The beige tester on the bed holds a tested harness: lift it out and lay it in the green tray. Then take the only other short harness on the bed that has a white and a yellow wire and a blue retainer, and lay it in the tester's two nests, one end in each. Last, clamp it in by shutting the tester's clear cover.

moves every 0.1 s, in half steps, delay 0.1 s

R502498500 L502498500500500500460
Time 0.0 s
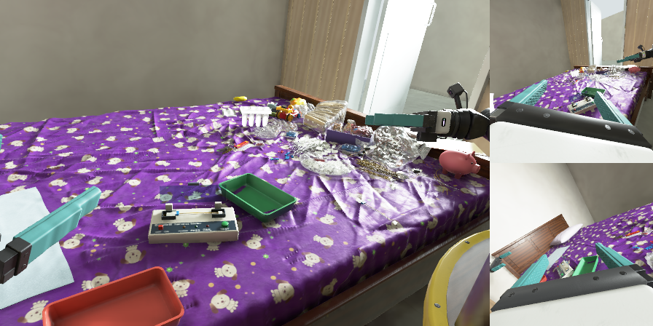C525 R579553435402507521522531593110e674466406 L451541327520507598590537478110e480460247

R513496502500502500500 L505500503497498496460
R529490505500506500500 L508504511492498491460
R553482511500512500500 L512510520487496484500
R572476516500516500500 L515514528482492477460
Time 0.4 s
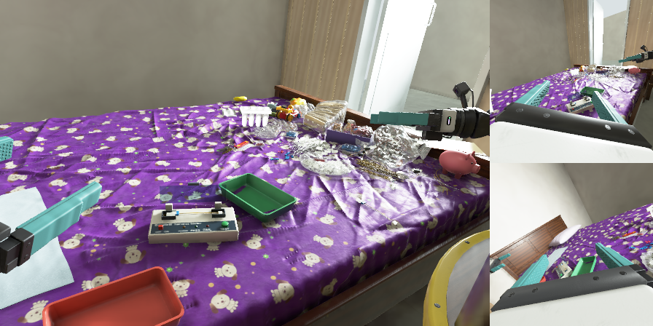C525 R583551436403507524525531592110e676465405 L452541329519510598592532478087e479458248

R585474519500518500500 L518516533477492474460
R589472521500520502500 L520518535477492474460
R591470520500520502500 L521518537475490474460
R593470522500520500500 L521518537475490474471
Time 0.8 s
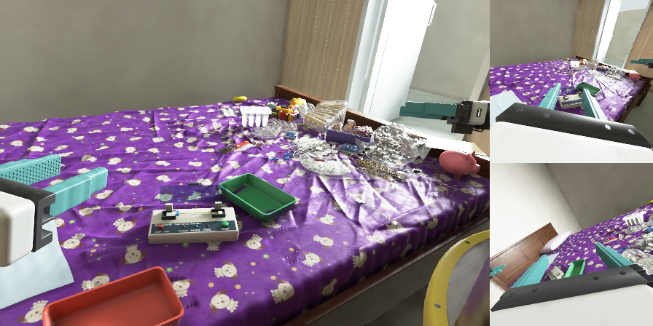C525 R602546440408507538538531587110e687458400 L456546336516523596598509481038e478451254

R593472522500520500500 L521518537473490476500
R593472520500520502500 L523520537473490476500
R589472519502518502500 L523522539473490476500
R582474518502518500500 L523522539472488479500
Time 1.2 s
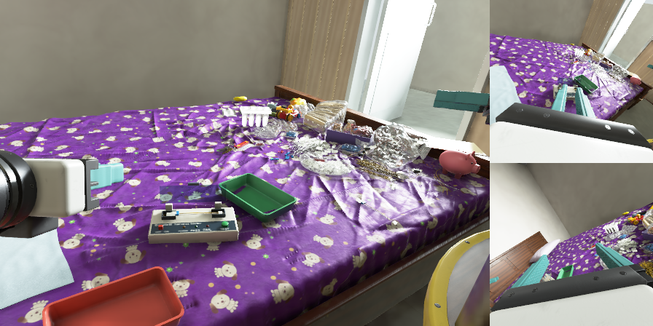C525 R623540445415507551551531580110e698451393 L461550345515538591599487489020e478443262

R568478514500516500500 L523520539470488481500
R550484509500510500500 L524520540470488481500
R528490507500506500500 L524522542471486483500
R511496502 L524524542471484485500
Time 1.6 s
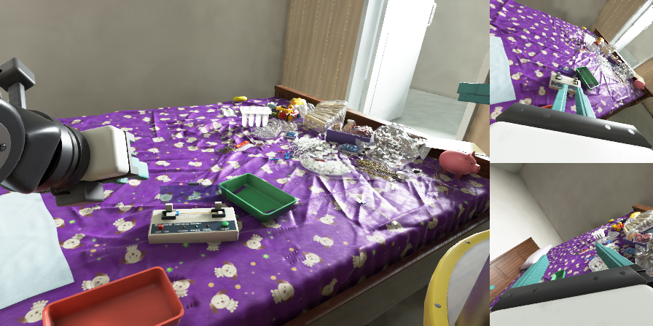C525 R636536448420507560559530575110e704446388 L466555354514556582596472503020e479436274

L526524542471482485500
L526522542471482487500
R500498498 L526524544470480489500
L525524546470478491500
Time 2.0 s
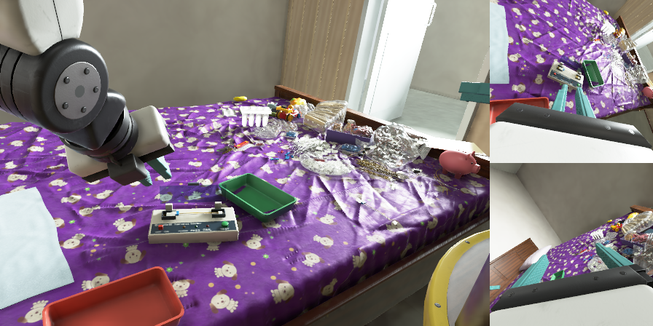C525 R636535448420507560559531575110e705446387 L471561364510571569591464523020e481431288

L525522546473478495500
L525522546473476497500
L527524546473474499500
L527524546474472501500
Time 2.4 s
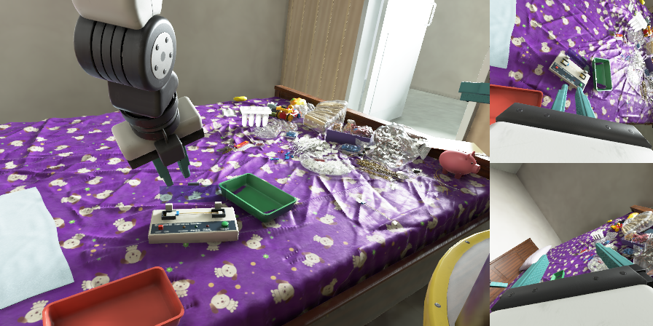C525 R636535448420507560559531575110e705446387 L477566374502584554583468546020e486428302

L527524546476472502500
L523522547479470506500
L521520547481468509500
L521520547482468511500
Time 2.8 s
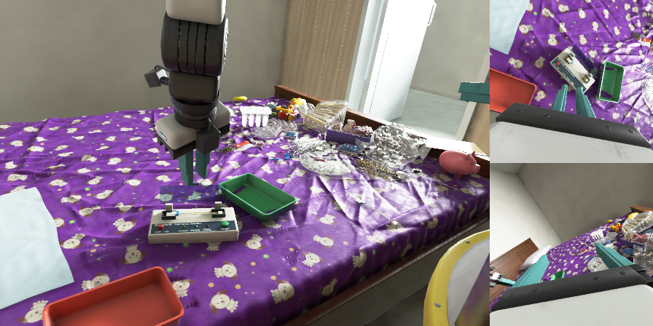C525 R636535448420507560559531575110e705446387 L482572385490592538571480568020e501426330

L518518544484466511500
L518518542488466512500
L518516542491466516500
L518516542493466516500
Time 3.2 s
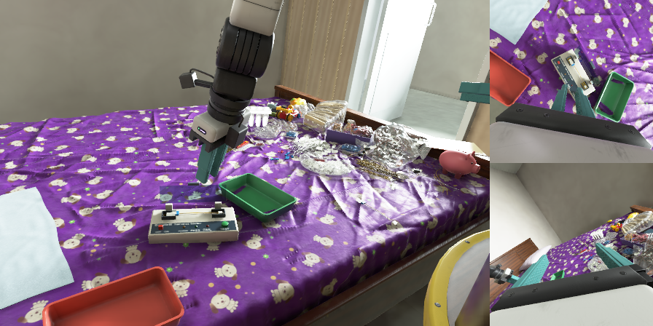C525 R637535448420507560559531575110e705446387 L487576394475594523552493585020e527430353

L517514538495466517500e612554557
L514514534495466517500
L515512536497464519500
L516512534499466518500e563556523
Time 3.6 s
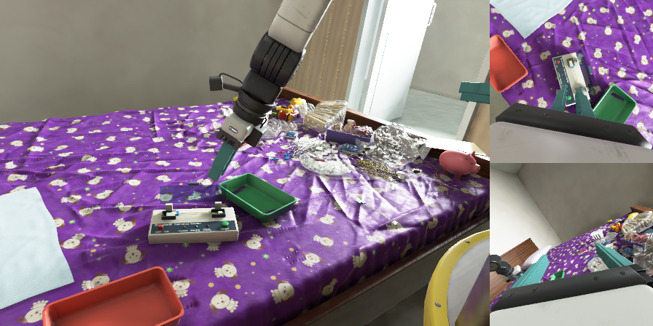C525 R637535448420507560559531575110e705446387 L491579403460591511529502596020e550440366

L513512528501466518500e541554515
L513512526503466516500e526552510
L512510524505468515500e518552507
L510508523505468515500e511552504
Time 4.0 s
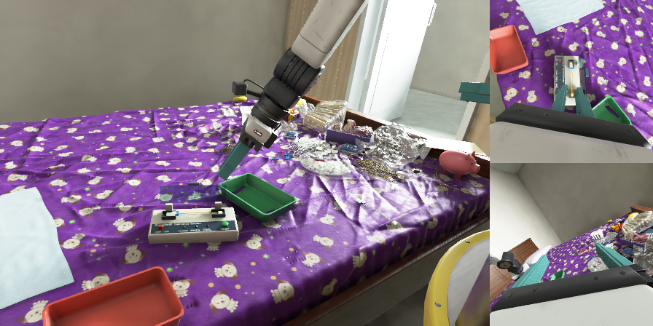C525 R636535448420507560559531575110e705446387 L494582410447585499504503600020e560451369

L509506519504474513500e502548502
L508504513502482510500
L503500506501488506500
hold
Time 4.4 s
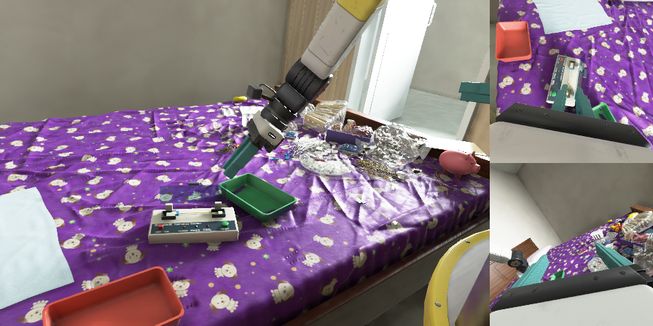C525 R636535448420507560559531575110e705446387 L496584414441580491486501599020e562460370

hold
hold
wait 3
R499496496 L499498496
hold
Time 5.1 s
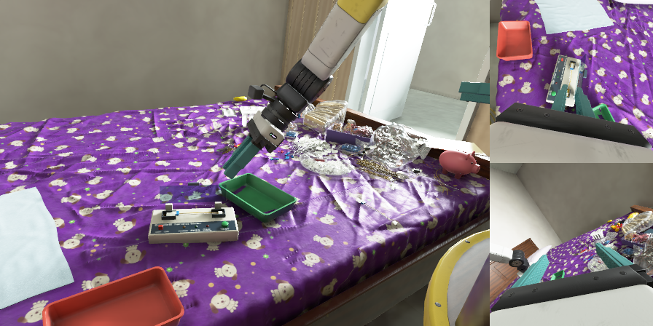C525 R636535448420507560559531575110e705446387 L496584414440580491485500599020e562461370

hold
L497498496
L482506493e475510496
L461518487e454522492
L438534481
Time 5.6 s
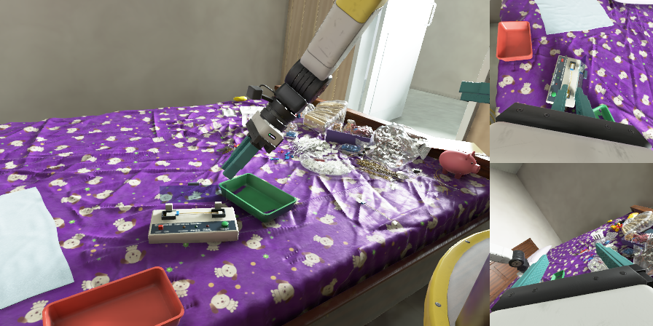C525 R637535448420507560559531575110e705445387 L494584413440580491485500599020e560461370

L423546481
L420560482
L426566485502500500500
L441560486
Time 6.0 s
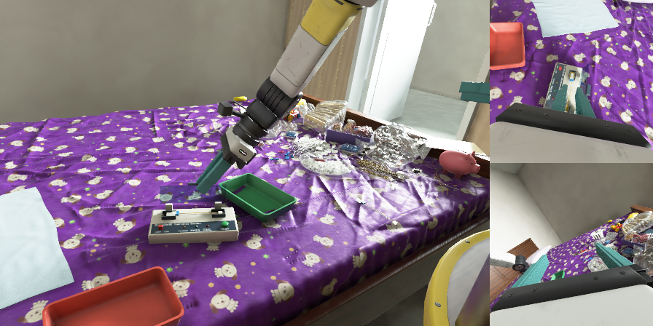C525 R636535448420507560559531575110e705445387 L479594410441580490484501599020e547473366

L455550490
L475538494
L489528498
L498520500
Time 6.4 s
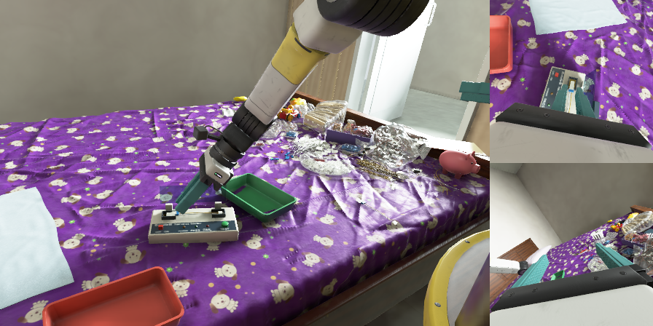C525 R636535448420507560559531575110e705445387 L469606408441580490484500599020e539490358

L502518498
L501510496
hold
hold
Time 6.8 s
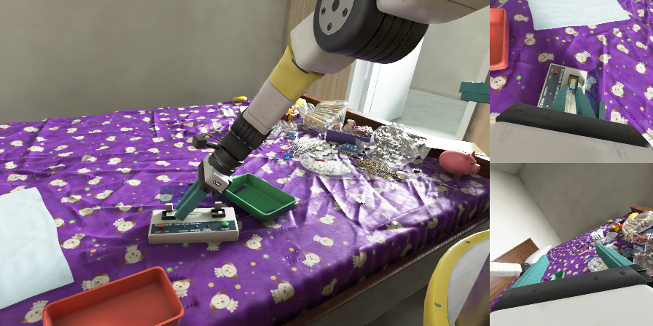C525 R636535448420507560559531575110e705446387 L468610408441580491484500599020e539497355

L500502498
L500504498
hold
hold
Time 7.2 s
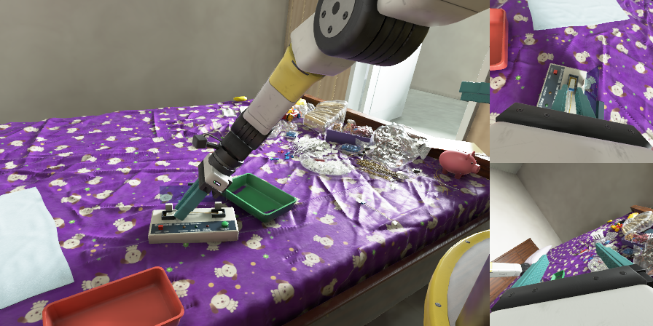C525 R637535448420507560559531575110e705446387 L468610408441580491484500599020e539498355

L499500496
L501496496500500500490
L501494496
hold
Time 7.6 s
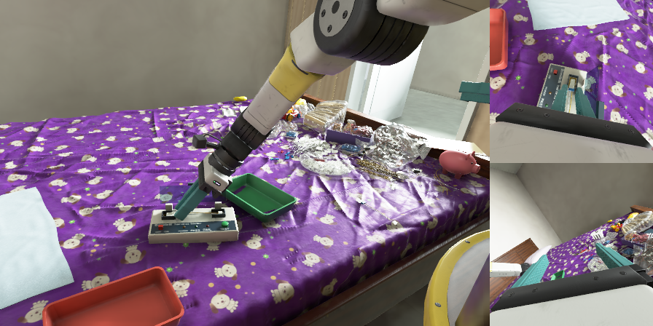C525 R636535448420507560559531575110e705446387 L468610408441580490484500599020e539497355

hold
hold
hold
L499484496
L499468496
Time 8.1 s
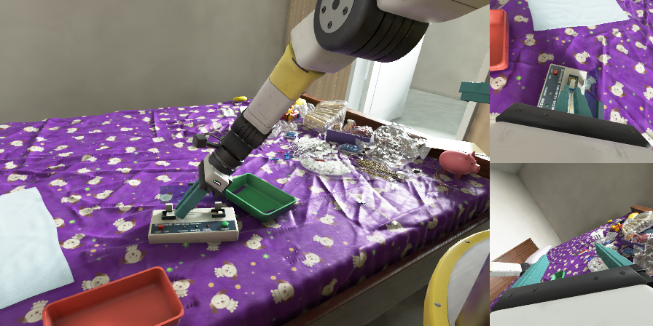C525 R636535448420507560559531575110e705446387 L469609408440580490484500599012e539497355

L500452498
L502442498
L502434498
L501434496
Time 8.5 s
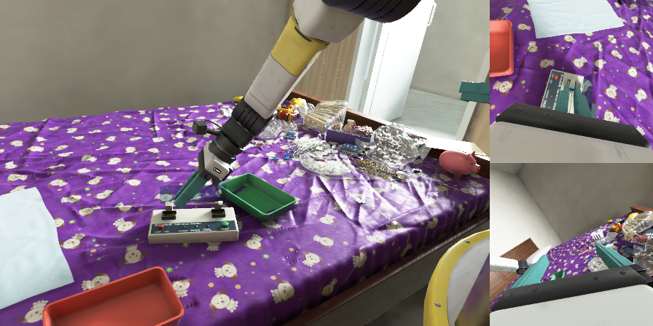C525 R636535448420507560559531575110e705446387 L468600408440580491485500599012e539482361

L500446498
L500464498
L500482498
hold
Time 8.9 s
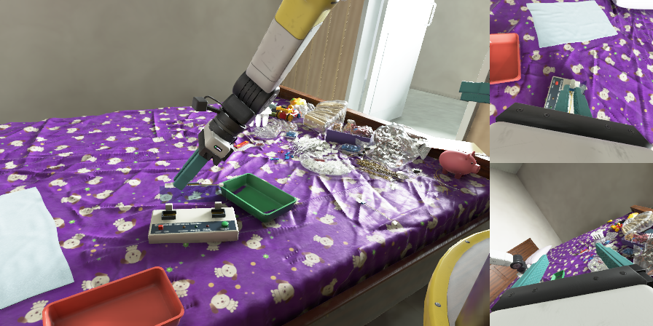C525 R636535448420507560559531575110e705446387 L468589408440580491485500599012e540469364

hold
hold
L509496506500506500500
L522494518500516500500
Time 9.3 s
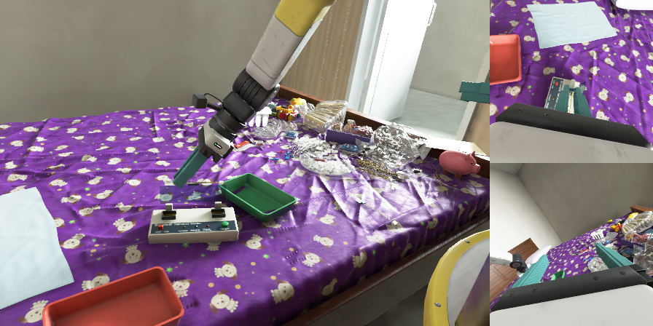C525 R636535448420507560559531575110e705446387 L469588408440580491485500599012e540469364

L532492531502526500500
L537490538502532500500
L542490543500536500500
L544494543500536500500
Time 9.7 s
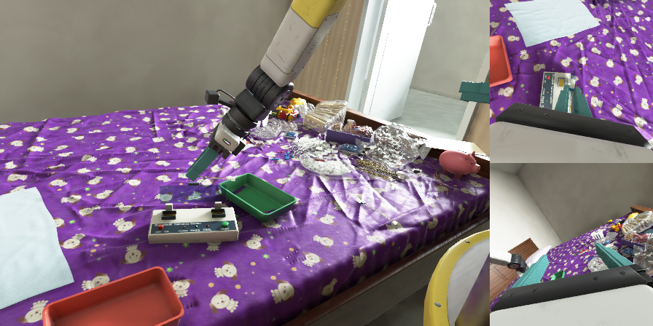C525 R636535448420507560559531575110e705446387 L476587416440580504506500600012e546464366

L544496543500536500500
L544498543500536500500e545500510
L547502544502538500500
L547508544502538500500
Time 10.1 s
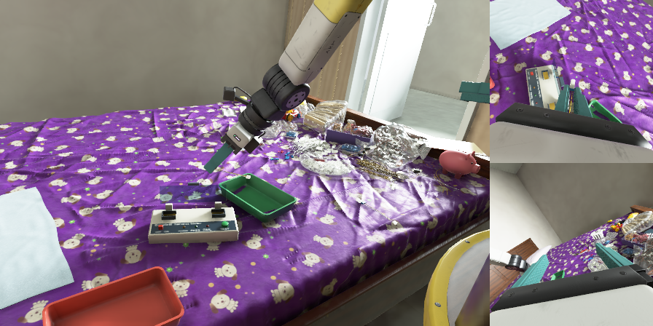C525 R636535448420507560559531575110e705446387 L486586426443580520533500594012e555462369

L546512543500536500500
L546514543500536500500
L548516542500536500500
L548522542502536500500
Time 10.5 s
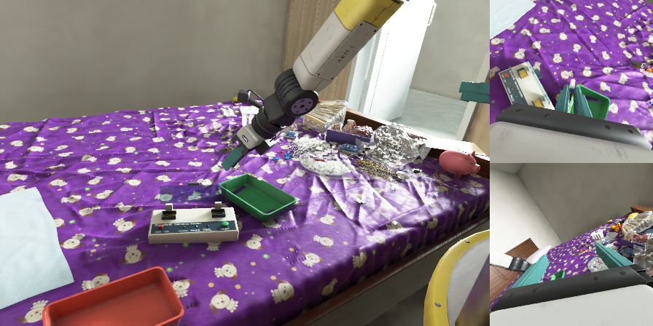C525 R636535448420507560559531575110e705445387 L496590436451580535558500581012e566466370

L546534541502536500500
L541548537502532500500
L527566526502522500500
L514578510500512500500
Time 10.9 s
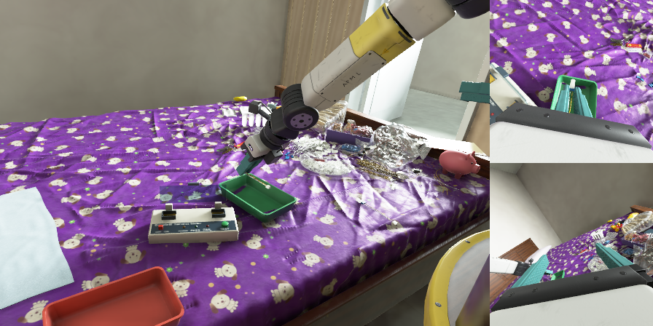C525 R636535448420507560559531575110e705445387 L506599445461580546576500564012e575480368

L504574501
L500556500
L498536498
L497522496502500500508
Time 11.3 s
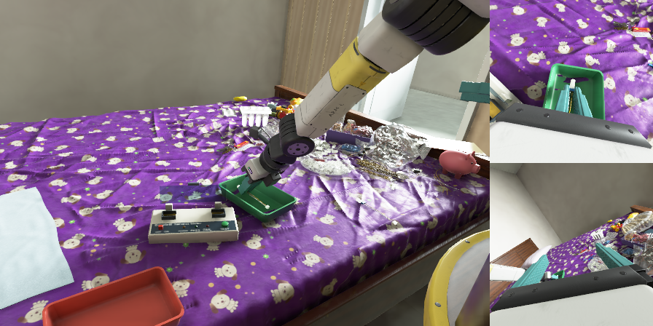C525 R636535448420507560559531575110e705445387 L507614446463580547578500562012e563492364

L500510498
hold
hold
hold
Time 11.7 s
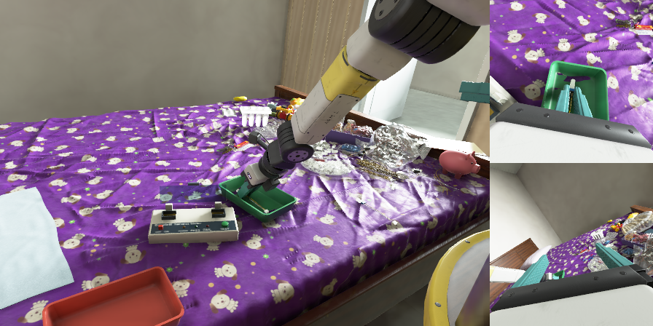C525 R636535448420507560559531575110e705445387 L507616446463580547578500562012e558495362

hold
hold
hold
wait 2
L501496494
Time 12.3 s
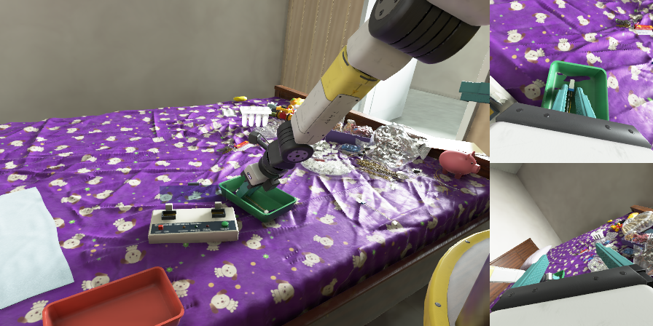C525 R636535448420507560559531575110e705445387 L507616446463580547578500562020e558495362

hold
L501496494
hold
hold
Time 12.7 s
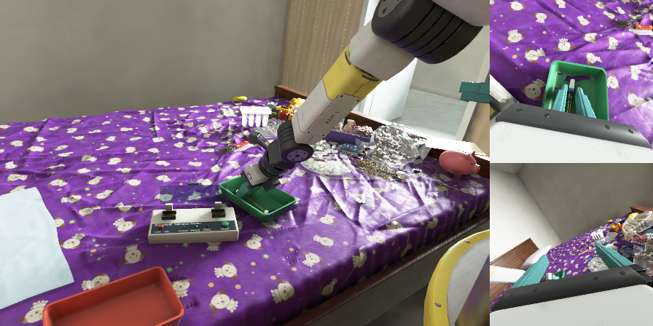C525 R636535448420507560559531575110e705445387 L507616446463580547578500562020e560495362

L504478489
L510454486500500500503
L525428490
L540422485
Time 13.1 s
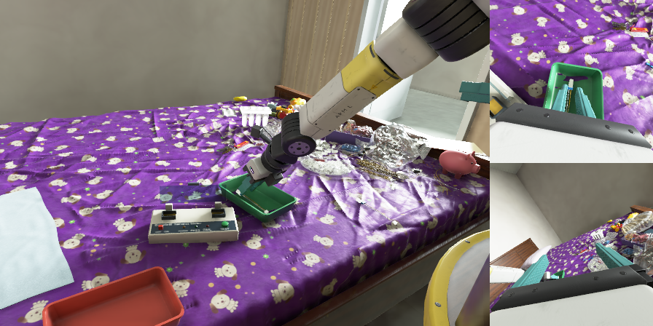C525 R637535448420507560559531575110e705445387 L509610444463580547579500562020e570493364

L571446485500502500500
L597478487
L607496487498502500500
L607498487498504500500
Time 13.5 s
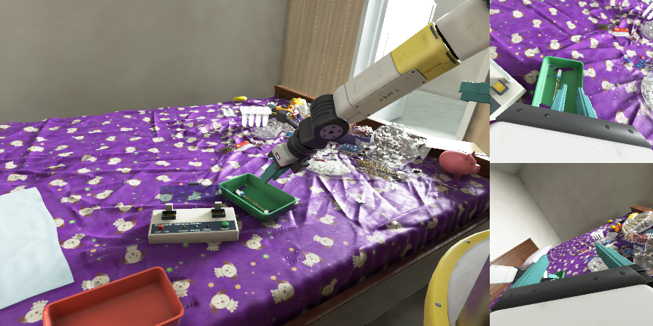C525 R636535448420507560559531575110e705446387 L526600442464580548579499561023e593485365

L607500487
L608500489500502500500
L608500491500504500500
L608500489
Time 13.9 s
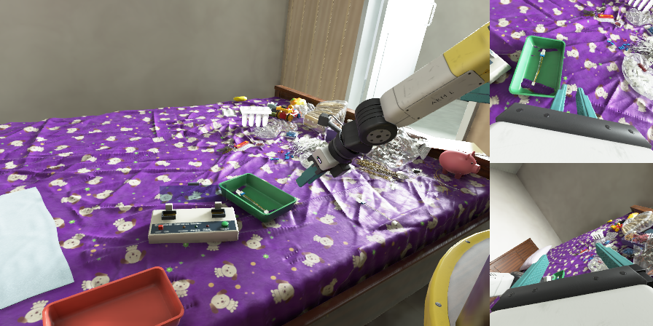C525 R636535448420507560559531575110e705445387 L550601440465580548581500559023e611483361

L608498489500502500500
L606498489500504498500
L599500488
L564500493500502500500
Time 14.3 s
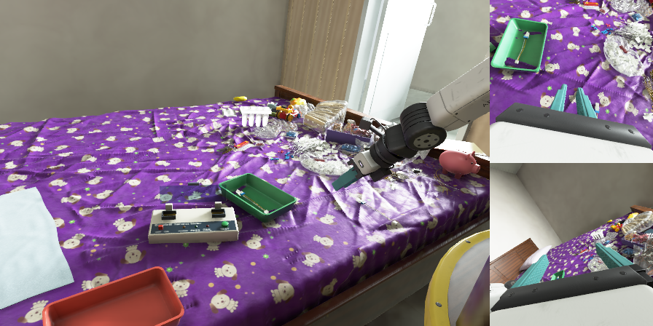C525 R637535448420507560559531575110e705445387 L573601438466580549582500557023e624479355

hold
hold
hold
hold
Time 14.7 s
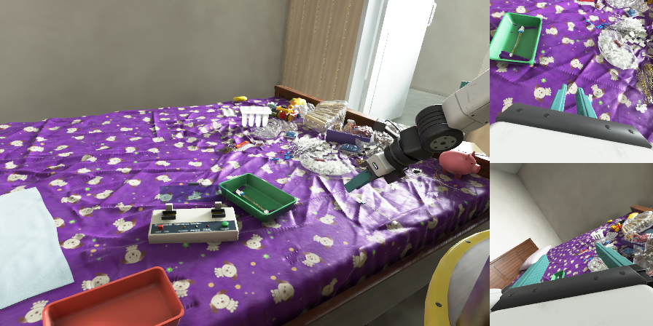C525 R636535448420507560559531575110e705445387 L579601437466580549583500556023e627478353

L500498498
hold
L498498500
hold
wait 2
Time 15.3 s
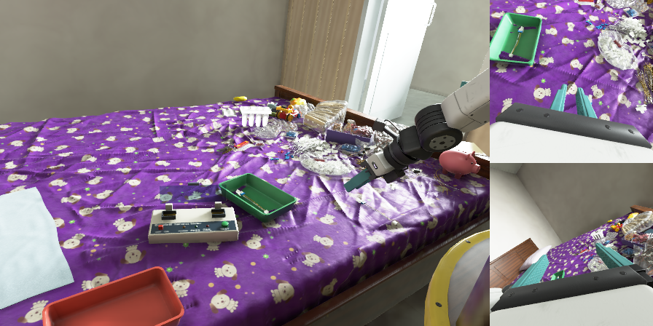C525 R636535448420507560559531575110e705445387 L578601438466580549583500556023e626478354

L499500496
L498508488496498501500
L497520472492498501500
L500530457488496502500
L507538448484496503500e463490523
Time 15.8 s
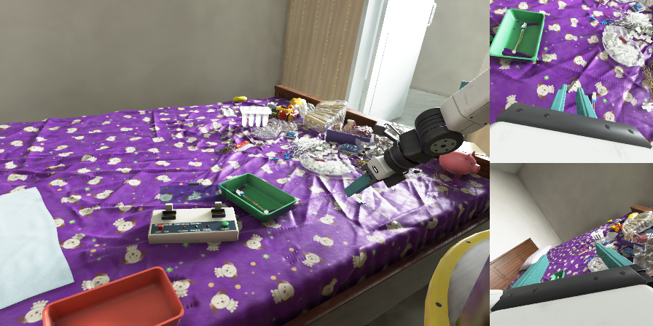C525 R636535448420507560559531575110e705445387 L578604434465582546582503557023e625478355

L516534450486498502500e452484529
L525526459488500502500e446484530
L538516473492502501500e442484531
L548500494498504500500e440482529
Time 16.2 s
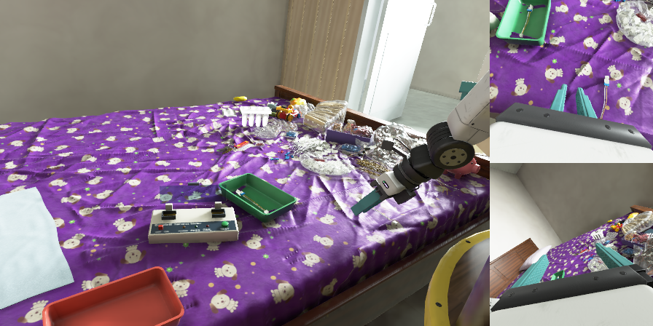C525 R636535448420507560559531575110e705445387 L582611424463585537581511558023e617475359

L553484515506506499500e441482525
L552470531511506496500e445484522
L548462540513504496500e452486517
L540460544515502495500e462490513
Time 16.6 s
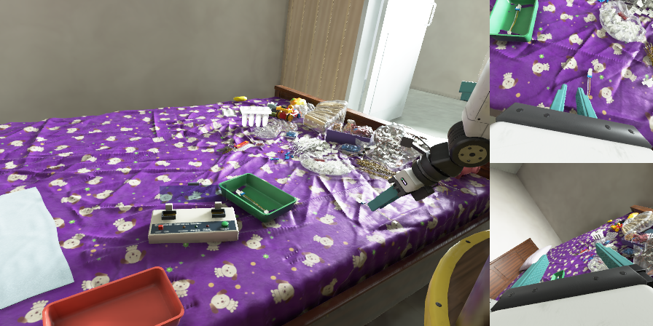C525 R636535448420507560559531575110e705445387 L594607429465583542583507555023e606471365

L529466535513502496500e471494509
L516476523509502496500e483496505
L508488511e492500501
hold
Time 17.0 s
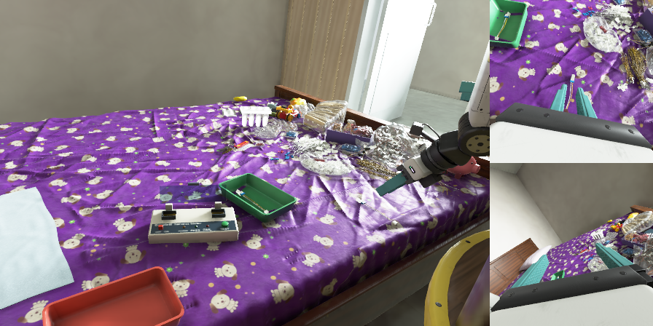C525 R636535448420507560559531575110e705445387 L600601436468581550584500555023e599468367

hold
L488510512
L477524531
L468538546
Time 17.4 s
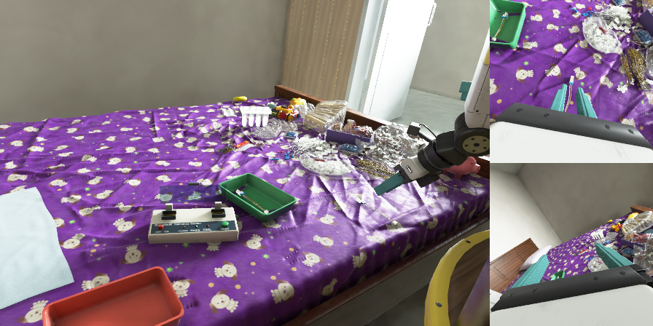C525 R637535448420507560559531575110e705445387 L598603438468581550584500555023e598470367

L467546553
L471544542
L481536528
L489526516
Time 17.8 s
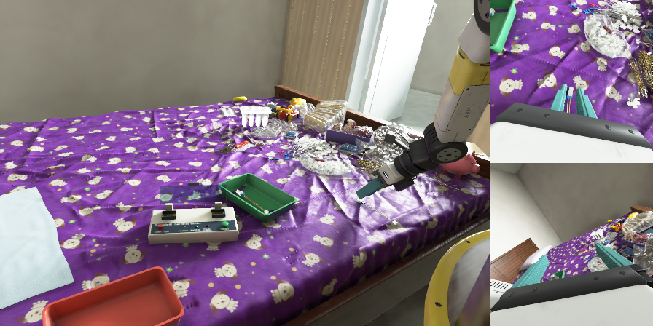C525 R636535448420507560559531575110e705445387 L592613448468581549584500555023e592486365

L492518510
hold
L498500500
L500498498
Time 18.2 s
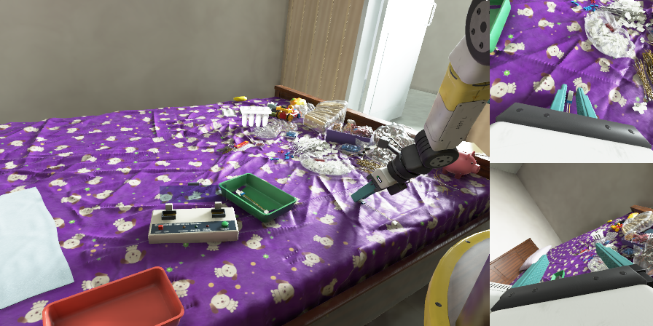C525 R636535448420507560559531575110e705445387 L590616451468581549584500555023e591495362

L499498496500500500485
hold
hold
hold
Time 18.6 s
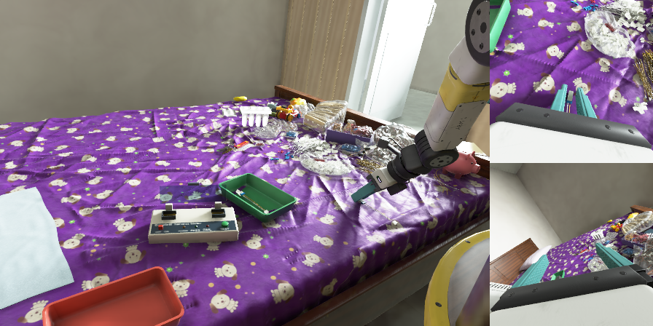C525 R636535448420507560559531575110e705445387 L590616451468581549584500554012e591495362

hold
hold
L500482498
L500466498
L500450498
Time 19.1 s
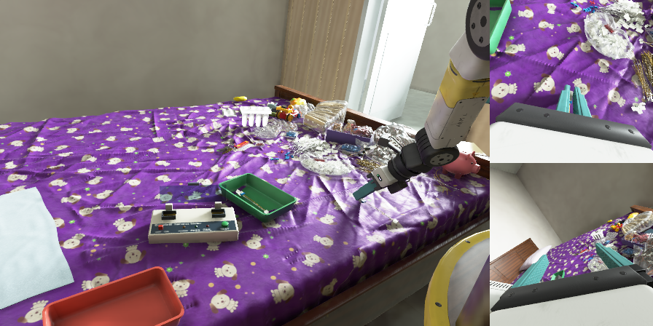C525 R636535448420507560559531575110e705445387 L590614451468581550584500554010e591494363

L499444496
L500450498
L499464496
L499480496
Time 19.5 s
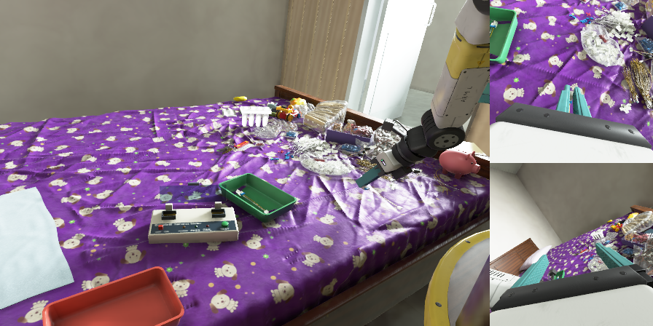C525 R636535448420507560559531575110e705445387 L590604451468581550584500554010e590480367

hold
hold
hold
L480492491502494500500
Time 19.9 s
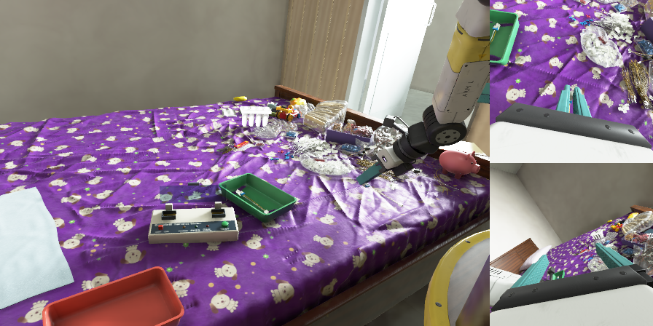C525 R636535448420507560559531575110e705445387 L590603450468581549584500555010e590477368

L458486483502488500500
L435480475502482500500e481468507
L415476468502476500500e475462509
L406474464504474499500
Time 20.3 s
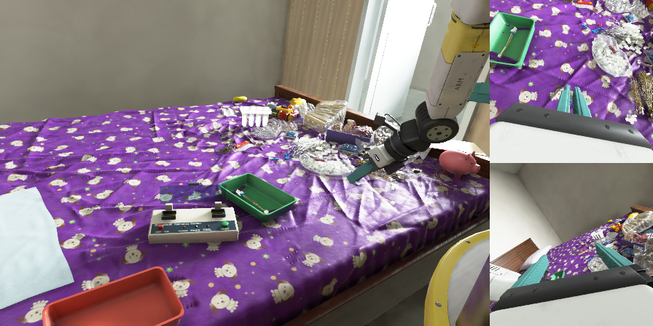C525 R636535448420507560559531575110e705445387 L579600447463580547578499563010e588473369

L402476463504472499500
L402476463502472500500
L402476463502472498500
L402478461504472497500
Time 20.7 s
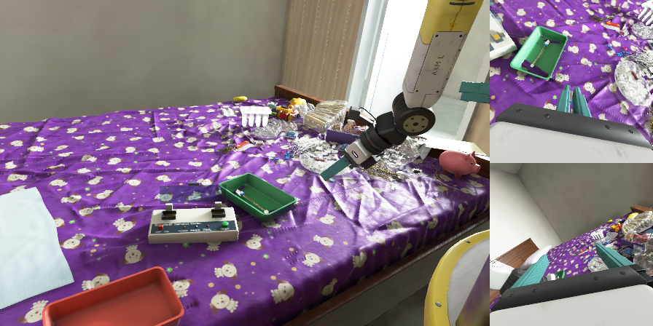C525 R636535448420507560559531575110e705445387 L558595439455579540563496578010e579464371

L402480461504472499500
L402482463502472500500
L402482463504470499500e455488496
L402486461504470499500e455490496
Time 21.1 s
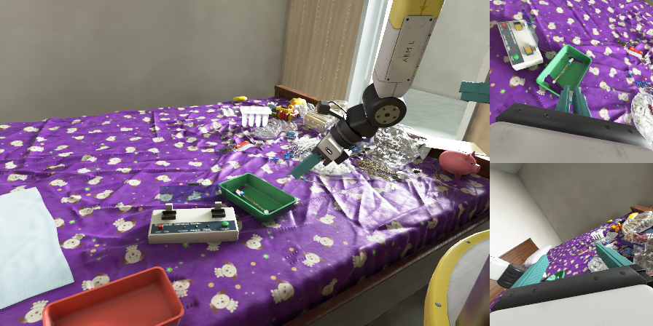C525 R636535448420507560559531575110e705445387 L536591432448579532545493589010e567458370

L402486463502472500500e450494493
L402490461502472500500
L402490461504472499500
L402492461504472499500
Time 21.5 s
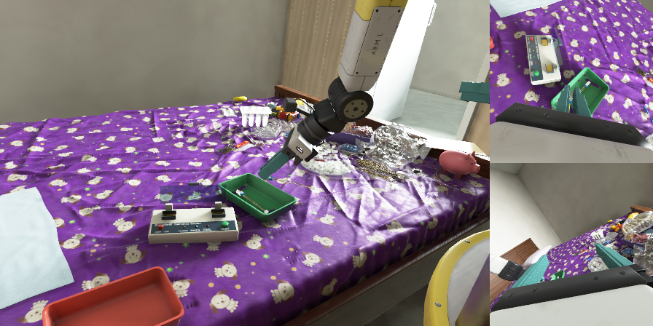C525 R636535448420507560559531575110e705445387 L514589423443579522524491597010e557456369

L402494461504470497500
L404496460504470497500
L404496462504472499500
L408498464504474499500
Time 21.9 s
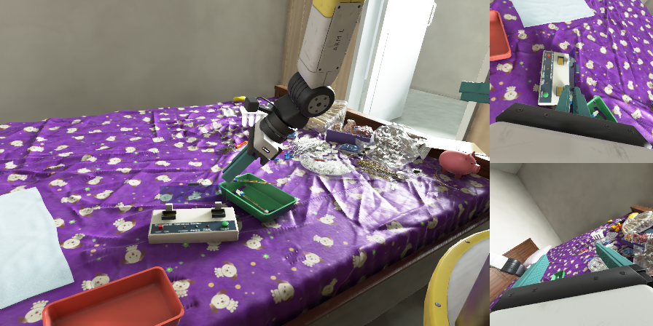C525 R636535448420507560559531575110e705445387 L493587415440579511502488599010e543456365

L414498465502476500500
L434498471502480500500
L458500481502488500500
L480498489502494500500
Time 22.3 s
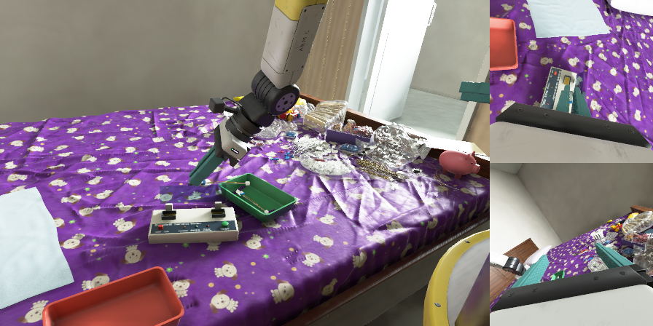C525 R636535448420507560559531575110e705446387 L476588409440580502485486598010e532459361

hold
L500498500
hold
L498502498
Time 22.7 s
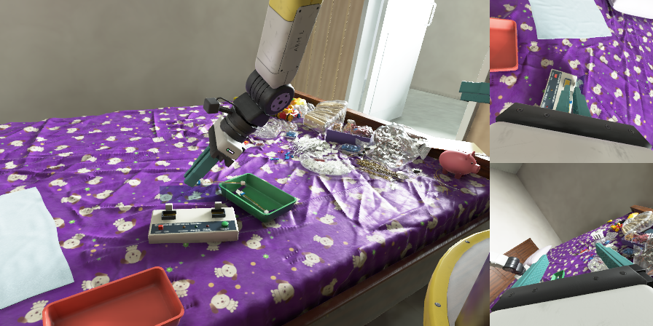C525 R636535448420507560559531575110e705446387 L474588409440580501484486598010e530460360

L485514495
L468532492
L454550490
L449558489
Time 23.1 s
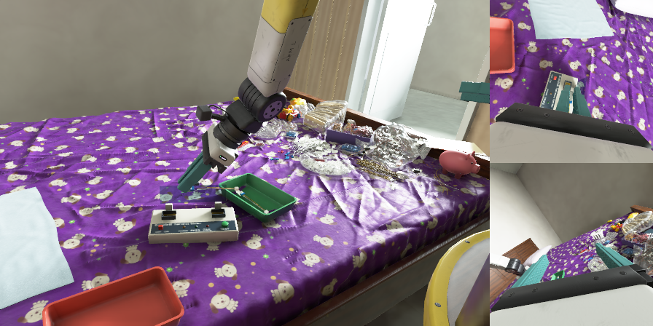C525 R636535448420507560559531575110e705446387 L469593408440580501484486598010e528465359

L460556491
L473550495
L487536496
L497524496500500500507
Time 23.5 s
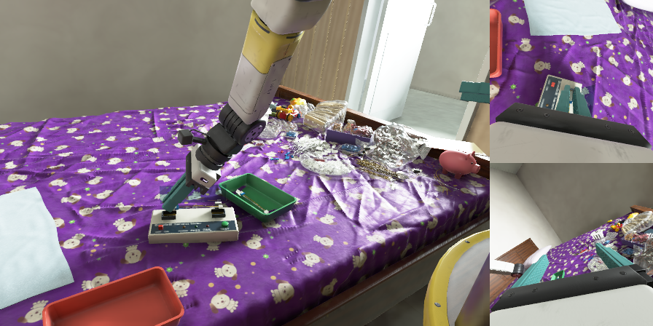C525 R637535448420507560559531575110e705446387 L462605406440580501483486598010e525481354

L500510498
hold
hold
hold
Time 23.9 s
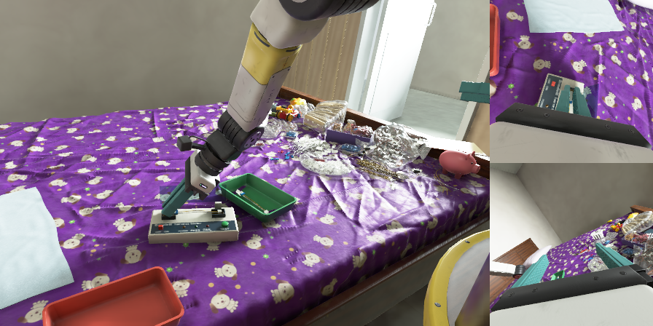C525 R636535448420507560559531575110e705446387 L461607406440580501483486598017e525486353

hold
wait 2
L502480498
L506460499500500500483
L525446504
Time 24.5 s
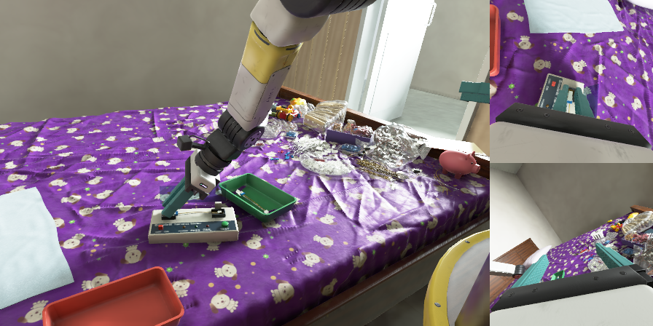C525 R636535448420507560559531575110e705446387 L462606406440580501483486598017e525484353

L545444504e521428529
L560442508e532426531
L563442509500500500500e531434523
L552454507
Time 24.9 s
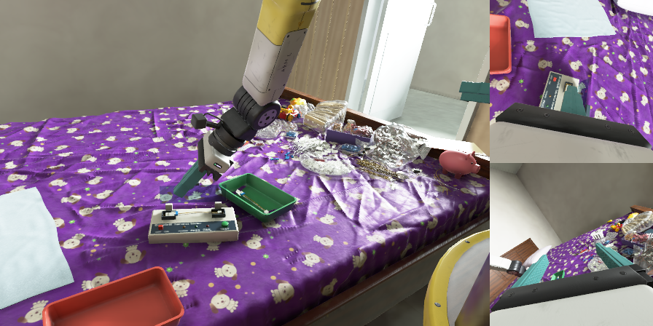C525 R637535448420507560559531575110e705446387 L470594408440580501484486598000e529467359

L535470504
L518486501
hold
hold
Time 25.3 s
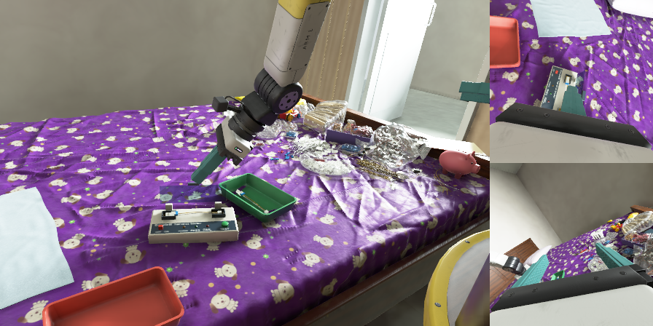C525 R636535448420507560559531575110e705446387 L479587409440580501484486598000e533458361

L499498496
hold
L498498500500502500500
L496500509498508500500
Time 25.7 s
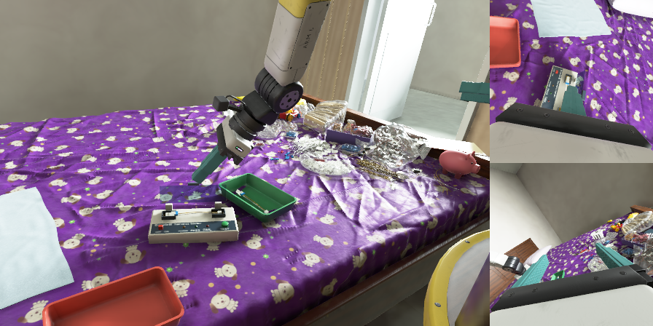C525 R637535448420507560559531575110e705446387 L479586409440580501484486598000e533458361

L491500518496514501500
L487502531492522501500
L483502544490530500500
L482502548490534500500
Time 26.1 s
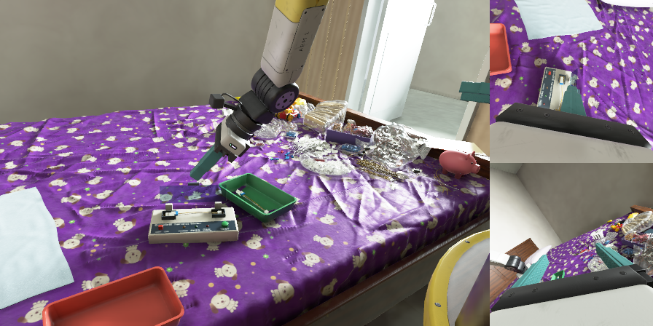C525 R636535448420507560559531575110e705446387 L477587415440580505497491600000e532461361

L482504546490534500500
L485512543492530501500
L488524535494526501500
L491534520496516501500
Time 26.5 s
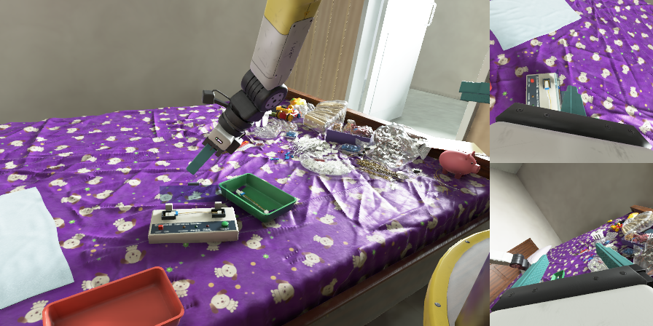C525 R636535448420507560559531575110e705446387 L473590425442580513521499598000e530468359

L496534503
L505522483
L506506464
L508498454
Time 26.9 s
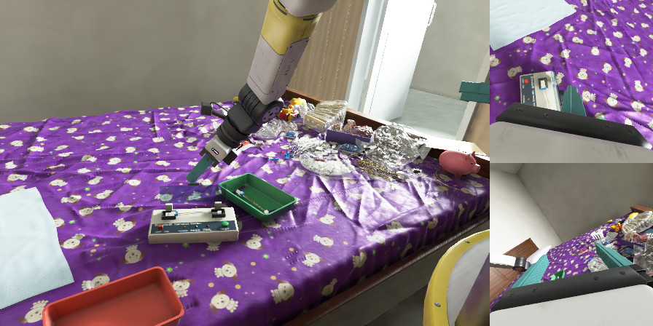C525 R636535448420507560559531575110e705446387 L473596425442580515525500597000e530476358

L511500447
L509500446
L509504446
L509516450e511492506
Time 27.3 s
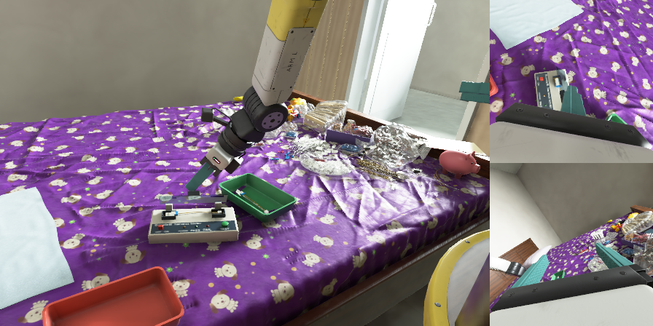C525 R636535448420507560559531575110e705446387 L474596414442580515525500597000e531467360

L506524454
L506530466
L503528481
L500518490
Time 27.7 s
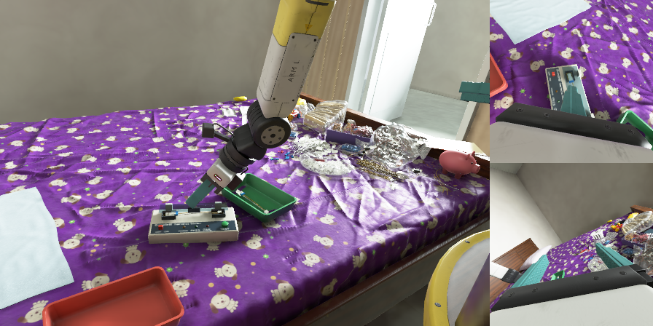C525 R636535448420507560559531575110e705446387 L476602406442580515525500597000e532467361

hold
hold
L501486496
L505468493500500498540
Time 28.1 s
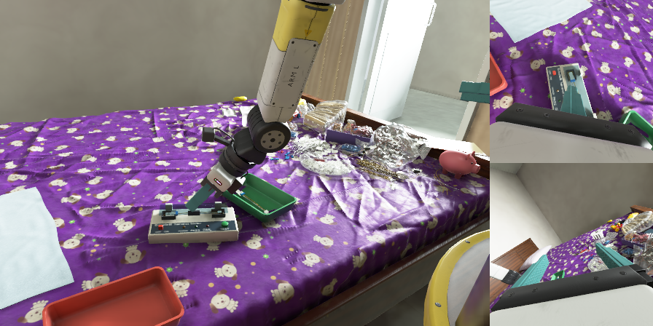C525 R636535448420507560559531575110e705446387 L476603405442580515525500597000e532469361

L517446495500500500540
L533436490500500500540
L545430488500500500540
L548430485500500500535e528424507
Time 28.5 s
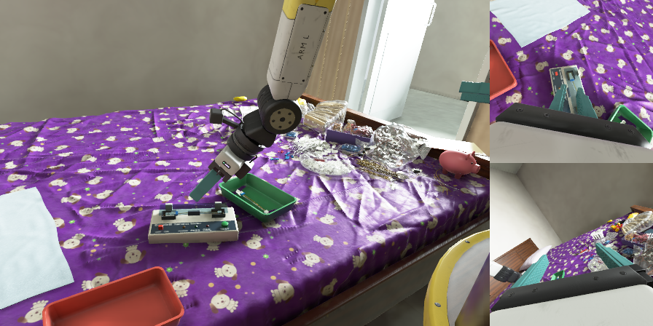C525 R637535448420507560559531575110e705446387 L481591404442580515525500597035e534457362

L548434485e529430505
L542440486e525440502
L530456488
L521470492
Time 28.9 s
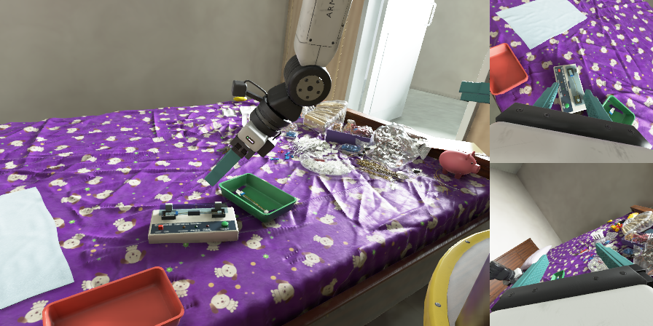C525 R636535448420507560559531575110e705446387 L491577401442580516526500597060e539441362

L511484494
hold
hold
hold
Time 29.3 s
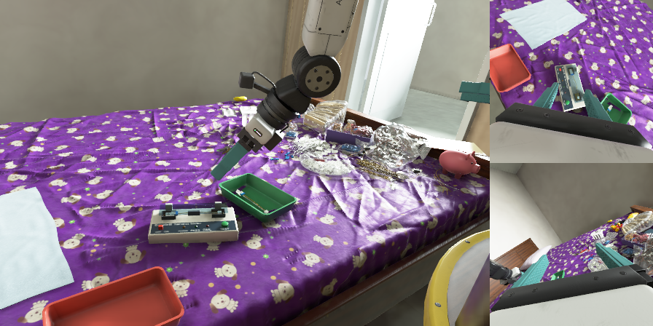C525 R636535448420507560559531575110e705446387 L493574400442580515525500597060e541436362

hold
hold
hold
hold
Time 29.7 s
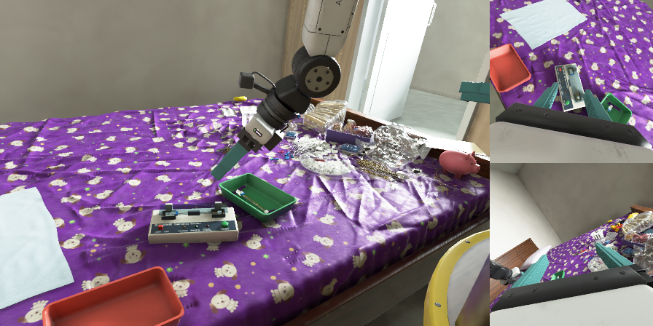C525 R636535448420507560559531575110e705446387 L493574400442580515525500597060e541436362

hold
hold
hold
hold
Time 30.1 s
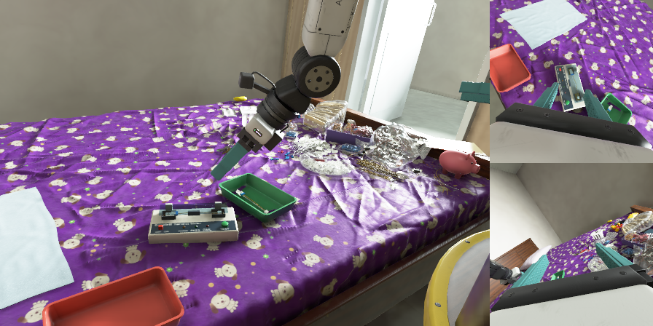C525 R636535448420507560559531575110e705446387 L493574400442580515525500597060e541436362

done
